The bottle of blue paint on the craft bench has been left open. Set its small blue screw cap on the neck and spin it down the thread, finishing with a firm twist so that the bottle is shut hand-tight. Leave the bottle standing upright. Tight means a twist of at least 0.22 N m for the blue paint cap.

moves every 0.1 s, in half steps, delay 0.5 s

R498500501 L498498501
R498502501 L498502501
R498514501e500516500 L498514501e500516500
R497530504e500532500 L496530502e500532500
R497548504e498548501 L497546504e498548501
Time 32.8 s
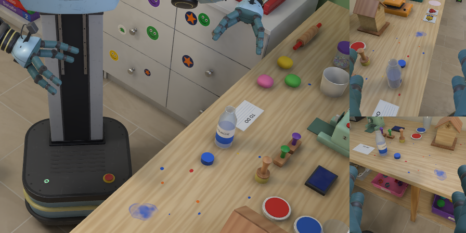C545 R452741531590539482480501402112t519434631i519566631m481566631r481434631e354765580 L570742579469539414405495532111t519566631i519434631m481434631r481566631e534760665

R498560501e498554505 L498558501e496556500
R498562501e498556505 L498562501e496556500
R498560501e498556505 L498560501e496556500
R498554501e499554503 L499554503e498554501
R498550501e500552500 L499550503e500552500
R498548501e499550498 L498548501e500550500
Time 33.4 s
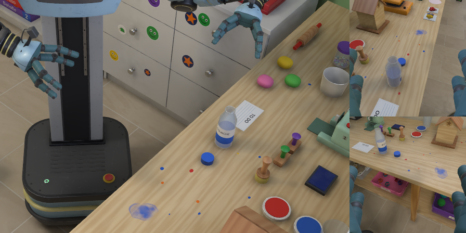C545 R452747531590539482480501402112t519434631i519566631m481566631r481434631e354771580 L570748579469539414405495532111t519566631i519434631m481434631r481566631e534767665

R496548502e500550500 L496548502e500550500
R496550502e500550500 L496548502e500550500
R499548503e500550500 L496546502e500550500
R499542503e500548496 L498542501e504548500
R499530503e502542492 L498530501e507542501
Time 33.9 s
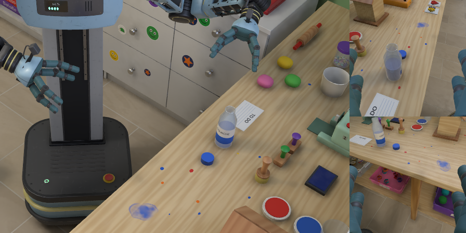C545 R452759531590539482480501402112t519434631i519566631m481566631r481434631e354783581 L570761579469539414405495532111t519566631i519434631m481434631r481566631e533778665

hold
R498506501
hold
hold
L496512497504494498500t500498500i500503500m500503500r500497500
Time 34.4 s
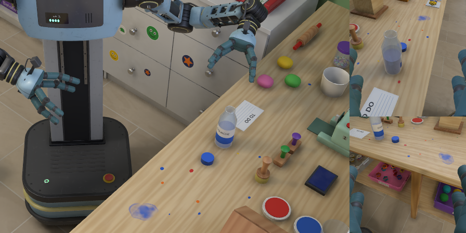C545 R452769531590539482480501402112t519434631i519566631m481566631r481434631e354793580 L570771579468539414405495532111t519566631i519434631m481434631r481566631e534789665

L495526491507486496500t500490500i500509500m500509500r500491500
L490550482512472493500t500495502i500508503m500508503r500492503
L488570474518462490500t500497500i500503500m500503500r500497500
L485574469519460489500t500497499i500503499m500503499r500497499
L488564470518462490500t500498499i500501499m500501499r500499499
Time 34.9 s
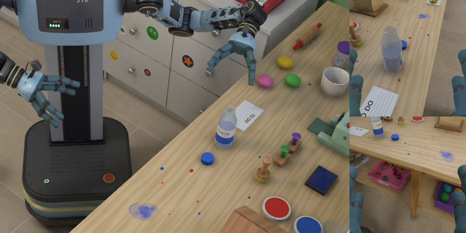C545 R452771531590539482480501402112t519434631i519566631m481566631r481434631e354794580 L570772579469540414405495532111t519566631i519434631m481434631r481566631e534790665

L491544475512472493500t500497499i500503499m500503499r500497499
L495528482507480496500t500496501i500506501m500506501r500494501
L497514490t500488502i500517502m500517502r500483502
L498506496502494499500t500497501i500504501m500504501r500496501
Lt500503499i500496499m500496499r500504499
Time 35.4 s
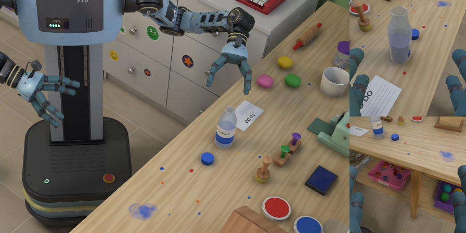C545 R452771531590539482480501402112t519434631i519566631m481566631r481434631e354794580 L569785574490550414401498510099t519557631i519442632m481442632r481558632e524793669

Li500492498m500492498r500508498
hold
hold
hold
hold
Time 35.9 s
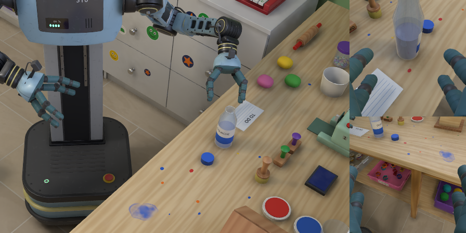C545 R452771531590539482480501402112t519434631i519566631m481566631r481434631e354794580 L568790571502554416400500498082t519550633i519452633m481452633r481548633e522793669

L499498503
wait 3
L498506488497500499500t500496500i500505500m500505500r500495500
L499514469495500498500
L499524444490500499500t500496500i500505500m500505500r500495500
L498532426487500500500t500496500i500505500m500505500r500495500
L498534417484500500500t500495500i500505500m500505500r500495500
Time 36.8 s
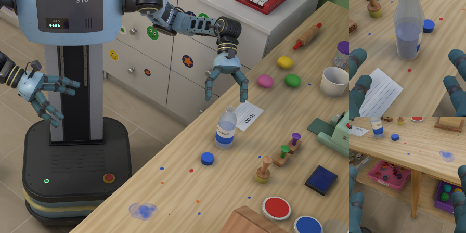C545 R452771531590539482480501402112t519434631i519566631m481566631r481434631e354794580 L568790571502554416400500498093t519555631i519445631m481445631r481555631e522793669

L499530419484500500500t500495500i500505500m500505500r500495500
L498524430486500499500t500495500i500505500m500505500r500495500
L499518444488500500500t500495500i500505500m500505500r500495500
L499512460t500495500i500505500m500505500r500495500
L500508475495500498500t500495500i500505500m500505500r500495500
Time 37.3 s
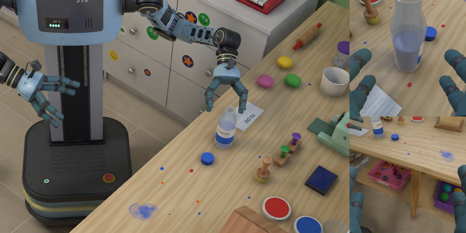C545 R452771531590539482480501402112t519434631i519566631m481566631r481434631e354794580 L568795559501548412400500498080t519548631i519452631m481452631r481548631e524796664

Lt500495500i500505500m500505500r500495500
L498500496t500495500i500505500m500505500r500495500
Lt500495500i500505500m500505500r500495500
Lt500495500i500505500m500505500r500495500
Lt500495500i500505500m500505500r500495500
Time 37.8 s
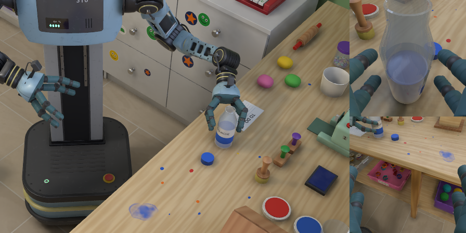C545 R452771531590539482480501402112t519434631i519566631m481566631r481434631e354794580 L569799547501541409400500498065t519540631i519459631m481459631r481541631e525800657

Lt500495500i500505500m500505500r500495500
Lt500495500i500505500m500505500r500495500
Lt500499500i500505500m500499500r500500499
Lt500497499i500505499m500505499r500495499
L498498501t500490498i500514497m500516497r500485497
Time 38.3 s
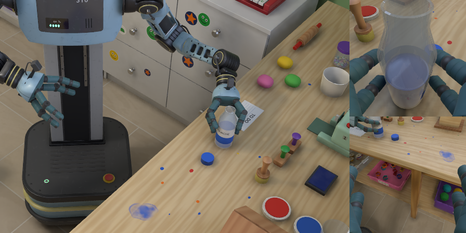C545 R452771531590539482480501402112t519434631i519566631m481566631r481434631e354794580 L568799547502541409400500498050t519533631i519466631m481466631r481534631e525800656

L497488499t500484496i500523494m500525494r500475494
L493476495t500483495i500525493m500527493r500474493
L479460482
L460450465500504500500t500485496
L438448445498510501500m500527492
L421454431498514501500e535506447
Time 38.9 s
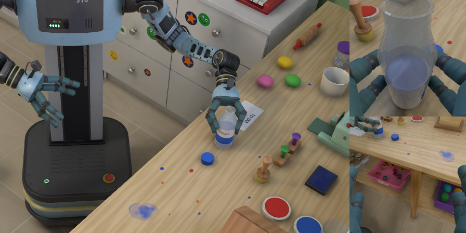C545 R452771531590539482480501402112t519434631i519566631m481566631r481434631e354794580 L568799546502541409400500498043t519529631i519470631m481468631r481532631e526800656

L411466421500518500500e532508437
L407476417500522500500e531506431
L406488415500524500500e529504427
L406496415500524500500
L408506416500522500500
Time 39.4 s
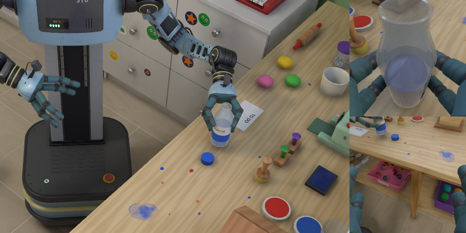C545 R452771531590539482480501402112t519434631i519566631m481566631r481434631e354794580 L561791539499541409400500502041t519528630i519470631m481468631r481531631e531800651

L409514417498522501500
L414526422498520501500e494506430
L421534431498516501500e483510439
L436542446500512500500e478510455
L454544461
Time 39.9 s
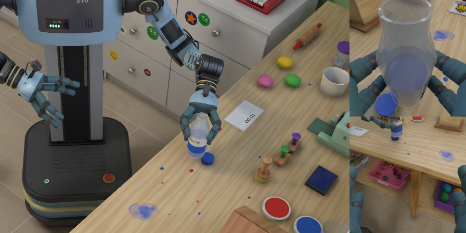C545 R452771531590540482480501402112t519434631i519566631m481566631r481434631e354795580 L541788521485541410401500517041t519528630i519470631m481468631r481531631e537801635

L472538479
L486528492
L493516499
hold
hold
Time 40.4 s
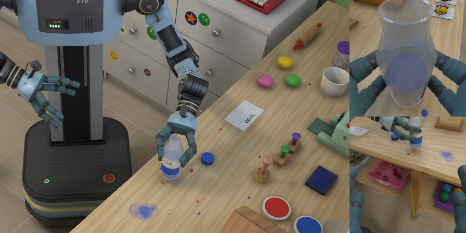C545 R452771531590539482480501402112t519434631i519566631m481566631r481434631e354794580 L525795505474541413404500528041t519528630i519470631m481468631r481531631e534803623

hold
R504502500t500506500i500494500m500494500r500506500 Lt500489497i500519495m500520495r500481495
R511504499500502500500t500507501i500496501m500496501r500504501 Lt500496499i500507499m500507499r500494499
R524510494501504502500t500507502i500489503m500489503r500511503 Lt500501500i500499500m500499500r500501500
R534514491500506504500t500504499i500496499m500496499r500504499 L501502502t500503500i500497500m500497500r500503500
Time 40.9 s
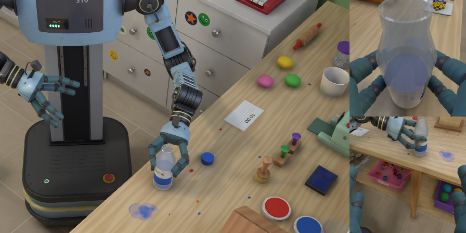C545 R451771531590539482480501402112t519434631i519566631m481566631r481434631e354794580 L522799503473541413404500529041t519528630i519470631m481468631r481531631e533803623

R542518489500506504500t500502499i500498499m500498499r500502499 Lt500504500i500495500m500495500r500505500
R545520487501506506500t500501499i500500498m500500498r500500498 L500500504t500512500i500489500m500489500r500511500
R548518488500506504500i500500499m500500499 L505496518t500513500i500491500m500493500r500508500
R548518488500506504500t500508501i500489502m500489502r500511502 L511492537t500507500m500497500
R548518488502508504500t500502500i500498500m500498500r500502500 L526484572502500499500i500498500r500501500
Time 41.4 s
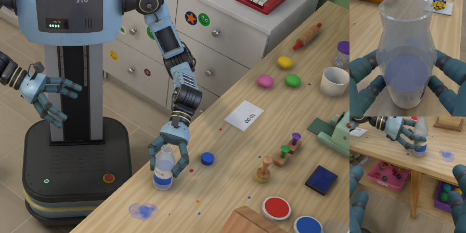C545 R455772530589540480478501402099t519442632i519557633m481557633r481443633e357795578 L522799503473541413404500529046t519530630i519468631m481465631r481533631e533803623

R548518488502508504500t500505500i500491501m500491501r500509501 L537476601507498501500t500499501e518488583
R548518488502506504500t500497499i500503499m500503499r500497499 L548470608523488517500e515486574
R548518488500506504500 L553468601538476536500
R549518485500506504500 L552468579555462550500
R548520483500506504500t500499500 L552472558564452554500
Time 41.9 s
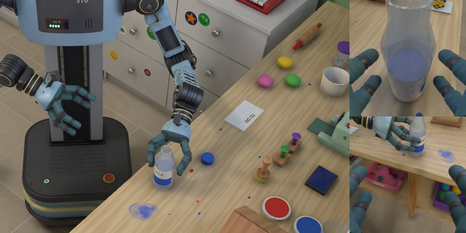C545 R465777526587544477474501404088t519448632i519552632m481552632r481448632e365796574 L525799509474541413404500529067t519542630i519458631m481458631r481541631e534803629

R546520484500508504500e547504490 L551474538571444550500
R545522487500508504500e546504493 L549476523574438544500
R545520487500508504500e546502493 L547478511575434537500
R545520487502506504500 L544482501574430530500e587410414
R544522485502506504500 L542486493572426524500e595380428
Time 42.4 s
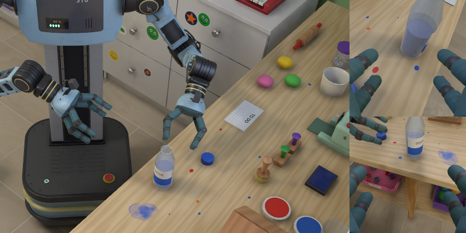C545 R476781523584547473469501405093t519445631i519555631m481555631r481445631e374796571 L535793528477558422405471507067t519542631i519458631m481458631r481541631e539799636

R545524487500506504500 L542492489571422518500e586368432
R542524486500508504500 L541500487566416512500e559380429
R541526487500508504500 L539506483559412509500e530406426
R540526485500508504500 L534514484552408504500e512426430
R538526486500506504500 L527520483543410499500e502438437
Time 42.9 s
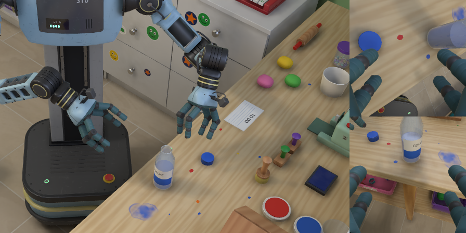C545 R486786519581550470465501406094t519445631i519555631m481555631r481445631e383796569 L545790530486588454427459445067t519542631i519458631m481458631r481541631e555785619

R533524489502506504500 L520524487530418497500e498456455
R525522491501506502500 L513526491520430496500e498468471
R516516496 L507528496510454497500e500484487
R510512497 L502526499e503490496
L500518500
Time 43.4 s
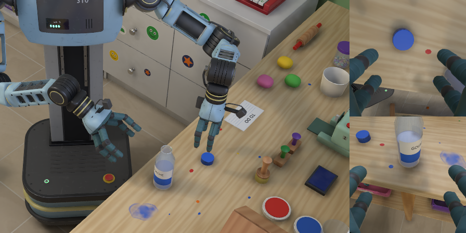C545 R496792516578553466460500408094t519445631i519555631m481555631r481445631e392795568 L553793527497600491482491402067t519542631i519458631m481458631r481541631e563765604

hold
L498502501
hold
hold
hold
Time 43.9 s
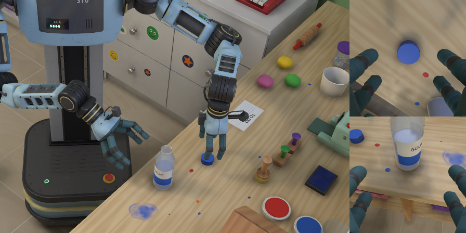C545 R500796514576554464457500409094t519445631i519555631m481555631r481445631e395795568 L556799526500600500514500401067t519542631i519458631m481458631r481541631e563760601

hold
R497498504
hold
hold
R496498502
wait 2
R511506496499500498500t500505500i500496500m500496500r500504500 L498510501t500496500i500505500m500505500r500494501
R529516486498500496500 L496524500
R551528477495500491500t500505500i500496500m500496500r500504500 L496538500t500496500i500505500m500505500r500495500
R567536468493500488500t500505500i500496500m500496500r500504500 L497544499t500495500i500505500m500505500r500495500
R575538466492500486500t500505500i500496500m500496500r500504500 L498542501t500495500i500505500m500505500r500495500
R573534467492500486500t500505500i500496500m500496500r500504500 L499538503t500495500i500505500m500505500r500495500
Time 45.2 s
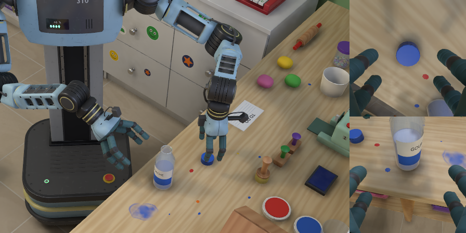C545 R499796514576554464457500410093t519445631i519555631m481555631r481445631e396795568 L556799526500600499514500401067t519541631i519458631m481458631r481541631e563761601

R562526471493502488500t500505500i500496500m500496500r500504500 L497526504t500495500i500505500m500505500r500495500
R551518477494502489500t500505500i500496500m500496500r500504500 L496516502t500495500i500505500m500505500r500495500
R535512485495502491500t500505500i500496500m500496500r500504500e531474490 L496508502t500494500i500505500m500505500r500495500
R522508490t500505500i500496500m500496500r500504500e518476488 L498502501t500494500i500505500m500505500r500494500
R511502494498500496500t500505500i500495500m500495500r500505500 Lt500494500i500505500m500505500r500494500
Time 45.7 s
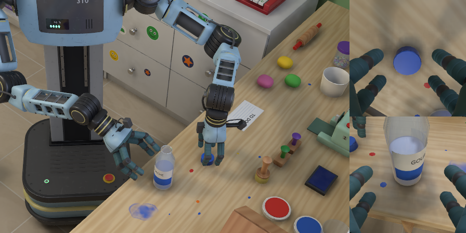C545 R512803508580547463458500409079t519454631i519549631m481549631r481451631e405791568 L555808526500600500514500401052t519534631i519466631m481466631r481533631e562763602

Rt500505500 Lt500494500i500505500m500505500r500494500
Rt500505500i500495500m500495500r500505500 Lt500494500i500505500m500505500r500494500
Rt500505500i500495500m500495500r500505500 Lt500494500i500505500m500505500r500494500
Rt500505500i500495500m500495500r500505500 Lt500494500i500505500m500505500r500494500
Rt500505500i500495500m500495500r500505500 L498496501502498499500t500494500i500505500m500505500r500494500
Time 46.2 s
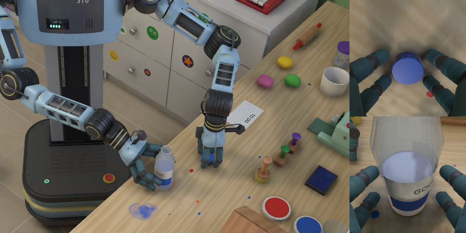C545 R522806503582541461457500410066t519461631i519543631m481543631r481457631e411786566 L555811526500600500514500401036t519525631i519473631m481473631r481526631e562764602

Rt500499500i500495500m500495500r500505500 L496484502502488499500i500505500m500501500r500497500
Rt500498500i500495500m500495500r500505500 L495466498500476500500t500496498i500506498m500507498r500494498
Ri500495500m500495500r500505500 L485434492500452500500t500491495i500515494m500517494r500485493
Ri500495500m500500499r500501500 L473408483500432500500t500487493i500522490m500524490r500478489
Ri500498500 L456394469500416500500t500487494m500523490r500478489e482470446
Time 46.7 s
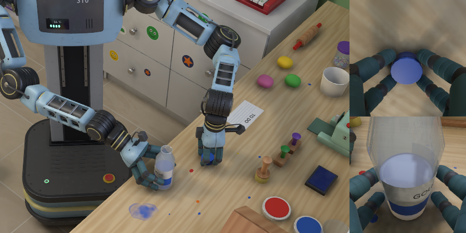C545 R522806503583541461457500410052t519468631i519537631m481537631r481463631e412786566 L555811526500600500514500401021t519516632i519480631m481479631r481518632e562764602

Rt500507499i500491498m500490498r500510498 L441390459499410498500t499487495i500522490m500524489r500477489e477452433
Rt500513497i500481495m500480496r500520495 L430394451500408500500t499488495i500522490e471438427
Rt500517496i500474492m500473493r500527492 L423400446500406500500e463432424
L416410441500404500500e454426425
L412420439500400500500e449418428
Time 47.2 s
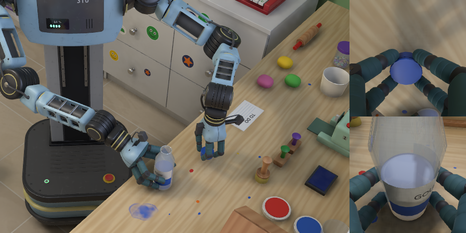C545 R522806503583541461457500410048t519467631i519531631m481534631r481467631e412786566 L553799524500600500543500410013t519512629i519483630m481482631r481515630e561761597

Re502500499 L415434440499396498500e443418438
L423448446499394498500e443426449
R497500504 L440468457497400499500e451448461
R499502503 L459486470498412501500e464472476
R499504503 L478498485498434501500
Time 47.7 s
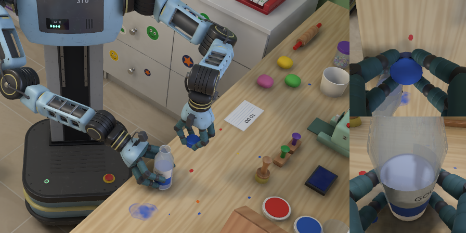C545 R522806503583541461457500410041t519471630i519529631m481531631r481468631e412786566 L537779512500600500590500457012t519512630i519483630m481482630r481515630e553746581

L488504495498456501500
hold
hold
L498500501
hold
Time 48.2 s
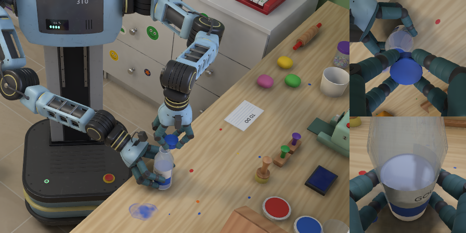C545 R522806503583541461457500410041t519471630i519529631m481531631r481469631e412787566 L524771502500600500596500527012t519512630i519483630m481482630r481515630e544736573

hold
L496506505
L493514508498498501500
L491520509
L493520508
L494518506498498501500
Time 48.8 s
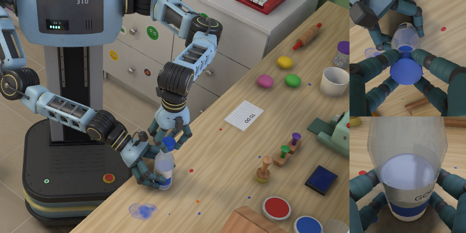C545 R522806503582541461457500410041t519471630i519529631m481531631r481469631e412787566 L523771502500600500591500541012t519512630i519483630m481482630r481515630e544736573

L497516504500496500500
L497510504500492500500
L497506504500488500500
L496502502500486500500
L496500500500486500500
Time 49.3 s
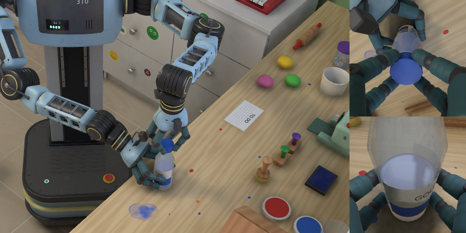C545 R522806503582541461457500410041t519471630i519529631m481531631r481469631e412787566 L522775503499600499591501542012t519512630i519483630m481482630r481515630e546738575

L497500499500486500500t499489496i501522490m501524489r501477489
L499500498500486500500
L503500501499486498500
L502500504499486498500
L500500504500486500500i501521490m501523489r501477488
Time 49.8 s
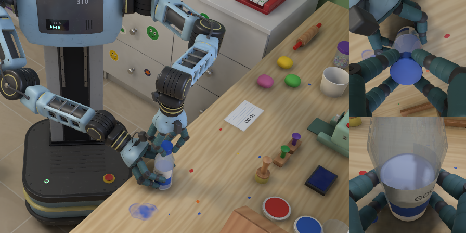C545 R522806503582541461457500410041t519471630i519529631m481531631r481469631e412787566 L522777503499600499587501549012t519512630i519483630m481482630r481515630e546739575

L497500504500486500500
L496504502500486500500
L496506502500486500500i501521490m501522489r501477488
Li501521491m501522490r501477489
L498502501
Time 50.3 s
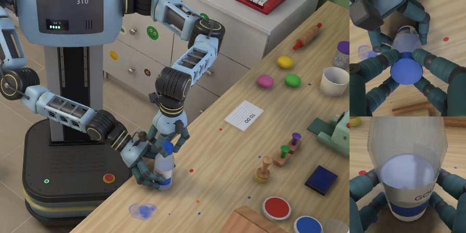C545 R522806503582541461457500410041t519471630i519529631m481531631r481469631e412787566 L522777503500600499582501558012t519512630i519484630m481483630r481515630e546739575

Li501521491m501522490r501477489
Li501521491m501522490r501477489
Li501521491m501522490r501477489
Lt498488495i501521491m501522490r501477489
L498500501i501521491m501522490r501477489
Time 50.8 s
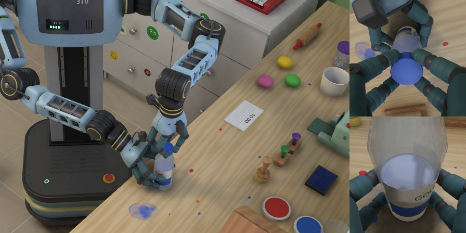C545 R522806503582541461457500410041t519471630i519529631m481531631r481469631e412787566 L522778503500600499577501564012t519512630i519484630m481483630r481515630e546739575

L498504501i501521491m501522490r501477489
L498506501500510500500i501521491m501522490r501477489
L498504501500528500500i501521491m501522490r501477489
L498502501500558500500i501521490m501522490r501477489
L498502501500592500500i502521490m501522490r501477489
L497502499500620500500i502521491m502522490r502477489
L497502499500634500500i502521491m502522490r502477489
L497502499500640500500i502521491m502522490r502477489
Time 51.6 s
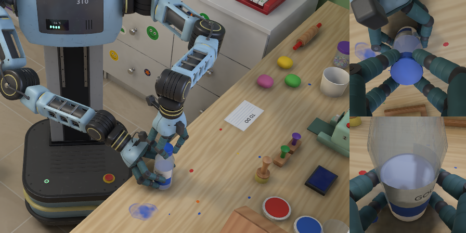C545 R522806503582541461457500410041t519471630i519529631m481531631r481469631e412787566 L522779503500600499579501562012t519512630i519484630m481483630r481515630e546740575

L497502499500640500500i502521491m502522490r502477489
L496502500500642500500i502521491m502522490r502477489
L496502500500642500500i502521491m502522490r502477489
L496502500500642500500i502521491m502522490r502477489
L496502500500640500500i502521491m502522490r502477489
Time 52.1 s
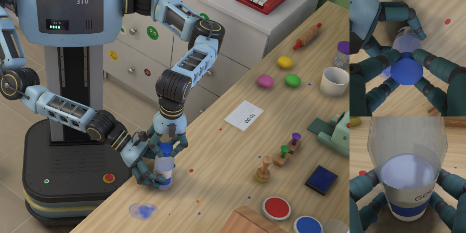C545 R522806503582541461457500410041t519471630i519529631m481531631r481469631e412787566 L522779503499600499600501493012t519512630i519484630m481483630r481515630e546740575

L496502502500640500500i502521491m502522490r502477489
L495502503500642500500i502521491m502522490r502477489
L495502503500642500500i502521491m502522490r502477489
L495502503502642499500i502521491m502522490r502477489
R498504501t500513497m500474492 L497502504502642499500i502521491m502522490r502477489
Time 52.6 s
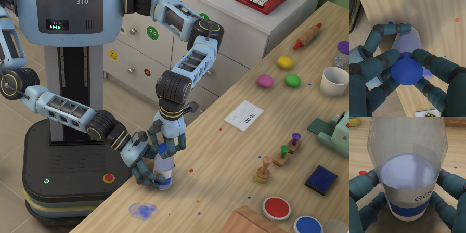C545 R522806503582541461457500410041t519471630i519529631m481531631r481469631e412787566 L522779503499600500545501411012t519512630i519484630m481483630r481515630e545739574

L497502504500642500500i502521491m502522490r502477489
L497502504500642500500i502521491m502522490r502477489
L498502505500640500500i502521491m502522490r502477489
L498502505502640499500i502521491m502522490r502477489
L500502504502640499500i502521491m502522490r502477489
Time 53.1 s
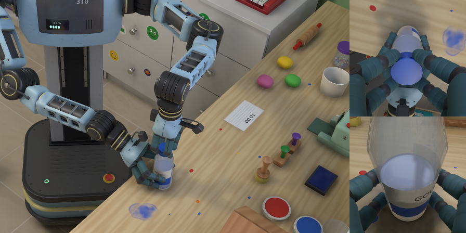C545 R522806503582541461457500410041t519471630i519529631m481531631r481469631e412787566 L521779503500600501446501416012t519512630i519484630m481483630r481515630e545739574

L500502504502636499500i502521491m502522490r502477489
L500502504500628500500i502521491m502522490r502477489
L500502504500614500500i502521491m502522490r502477489
L501502502502596499500i502521490m502522489r502477488
L501502502502574499500t499487494m500521490r500478489
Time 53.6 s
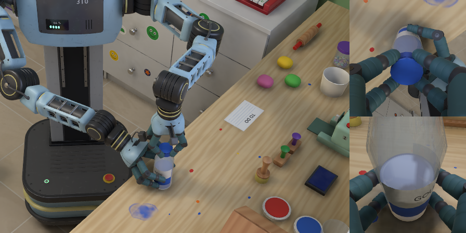C545 R522806503583541461457500410041t519471630i519528631m481531630r481469631e412787566 L521779503501600500400501503012t519512630i519484630m481483630r481515630e545739574

L501502502502552499500
L499500503500532500500
Rt499515496i501478493 L499500503
hold
hold
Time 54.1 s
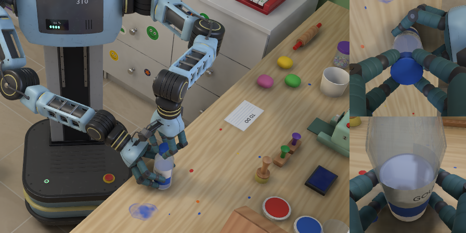C545 R522806503582541460457500410041t519471631i519528631m481531630r481468631e412787566 L522779504502600499436502577012t520512630i519484630m481483630r481515630e546739575

hold
L499500503500510500500
L501500502500518500500e500496500
L501500502500524500500
L499500503500522500500
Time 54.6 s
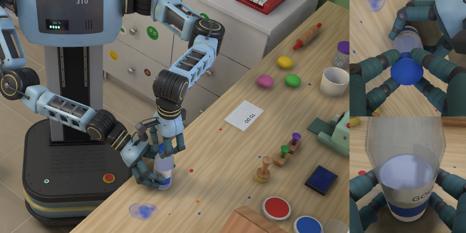C545 R522806503582541460456500410041t518470631i519528630m481531630r481468631e412787566 L522779504502600499451502587010t521510629i519484630m481484630r481514630e546739575

L499500503
hold
L500500500502506499500
hold
hold
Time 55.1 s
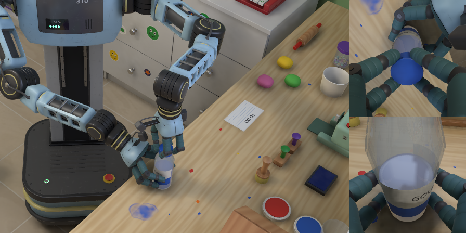C545 R522806503582541460456500410041t518470631i519528630m481530630r481468631e412786566 L522779504501600499460502592010t521510629i519484630m481484629r481514630e546739575

L499500503
R499502503t500508499i500489498m500488498r500514498 L499500503500496500500t499493497i500517493m500516494r500481492
R499498503t500501500i500501500m500501500r500501500 L499500503500486500500t499507501i500502499m500501499r500498498
Rt500498500i500502500m500502500r500498500 L499500503500482500500t499523502i500484501m500483502r500517501
Rt500496500i500504500m500504500r500496500 Lt498525502i500478501m500476502r500524501
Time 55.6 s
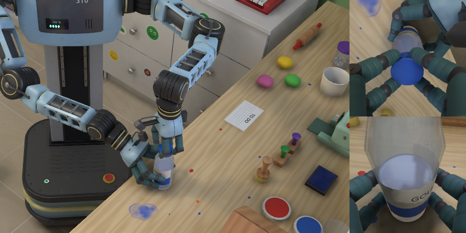C545 R522806503582541460456500410041t518470631i519528630m481530630r481468631e412786566 L522780503501600499463501593009t521510629i519484630m481485629r481515630e546739575

Rt500489500i500512500m500510501r500490500 Lt497524501i500476501m500475501r500524501
Rt500478500i500524500m500523501r500478500 Lt498511500i500486500m500487500r500513500
Rm500518501r500483500 L496490502i500495500m500496500
L497478504r500501500
R489496506 L499458507491500500500i500501500m500501500
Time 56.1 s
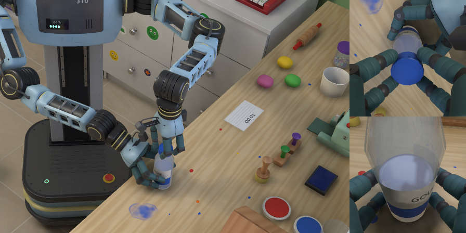C545 R522807503582541461457500410047t518468631i519530630m481533630r481465631e412786566 L522780504501600500455501589039t521528631i519473631m481473631r481527631e546739575

R476492511501500502500i500502500 L499436514477500504500
R455482522504500507500m500501500 L501426522461500508500
R429470537507500512500 L503432530448500510500
R409458545506500515500 L503444535438500511500
R395446550507500517500 L502454538434500513500
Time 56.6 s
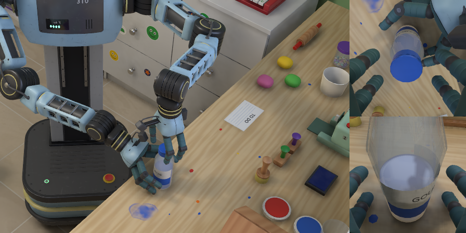C545 R522806503583541461457500410091t518446631i519553631m481553631r481446631e411787566 L522777504501600499455502589063t519539631i519460631m481461631r481539631e547738575

R397440549507500517500e427512496 L501458540432502514500
R405440547509500516500e440504494 L503462546432502514500
R424446537507498512500e455498493 L504464553436502512500
R446460527505498509500 L504466557444502510500
R466474516 L503470555458502507500
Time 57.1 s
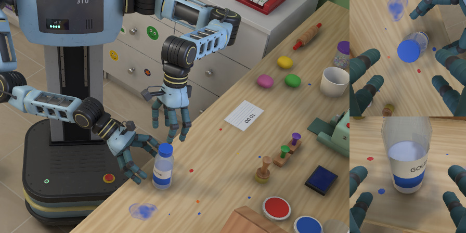C545 R507800510579548462457500410092t518446631i519554631m481554631r481446631e398792566 L523764508495592461453532582062t519539631i519461631m481461631r481540631e561738593

R481486508502500504500 L502478545475502504500
L500486530489502504500
L500494516
hold
L497498504500500500500
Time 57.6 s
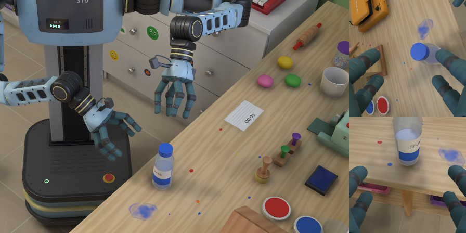C545 R492790517575556465457500410092t518446631i519554631m481554631r481446631e388793565 L524755518488566425450561562062t519539631i519461631m481461631r481540631e571740621

hold
hold
hold
hold
hold
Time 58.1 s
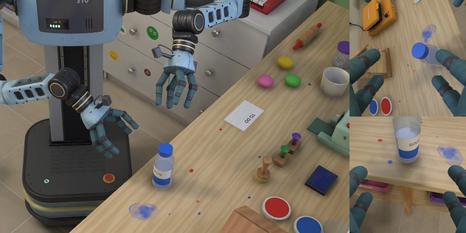C545 R491789518574557465457500410092t518446631i519554631m481554631r481446631e388792565 L524754522487562422450563559062t519539631i519461631m481461631r481540631e571740627

hold
hold
hold
hold
hold
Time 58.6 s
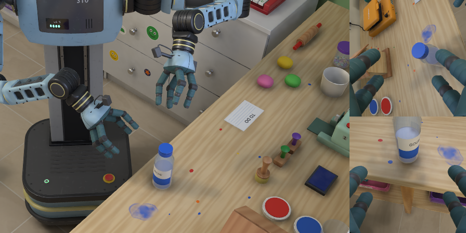C545 R492789518574557465457500410092t518446631i519554631m481554631r481446631e388792565 L524754522487562422450563559062t519539631i519461631m481461631r481540631e571740627

hold
hold
hold
hold
hold
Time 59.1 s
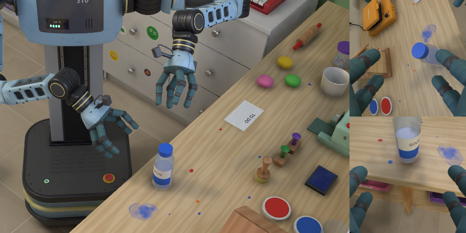C545 R492789518574557465457500410092t518446631i519554631m481554631r481446631e388792565 L524754522487562422450563559062t519539631i519461631m481461631r481540631e571740627

done
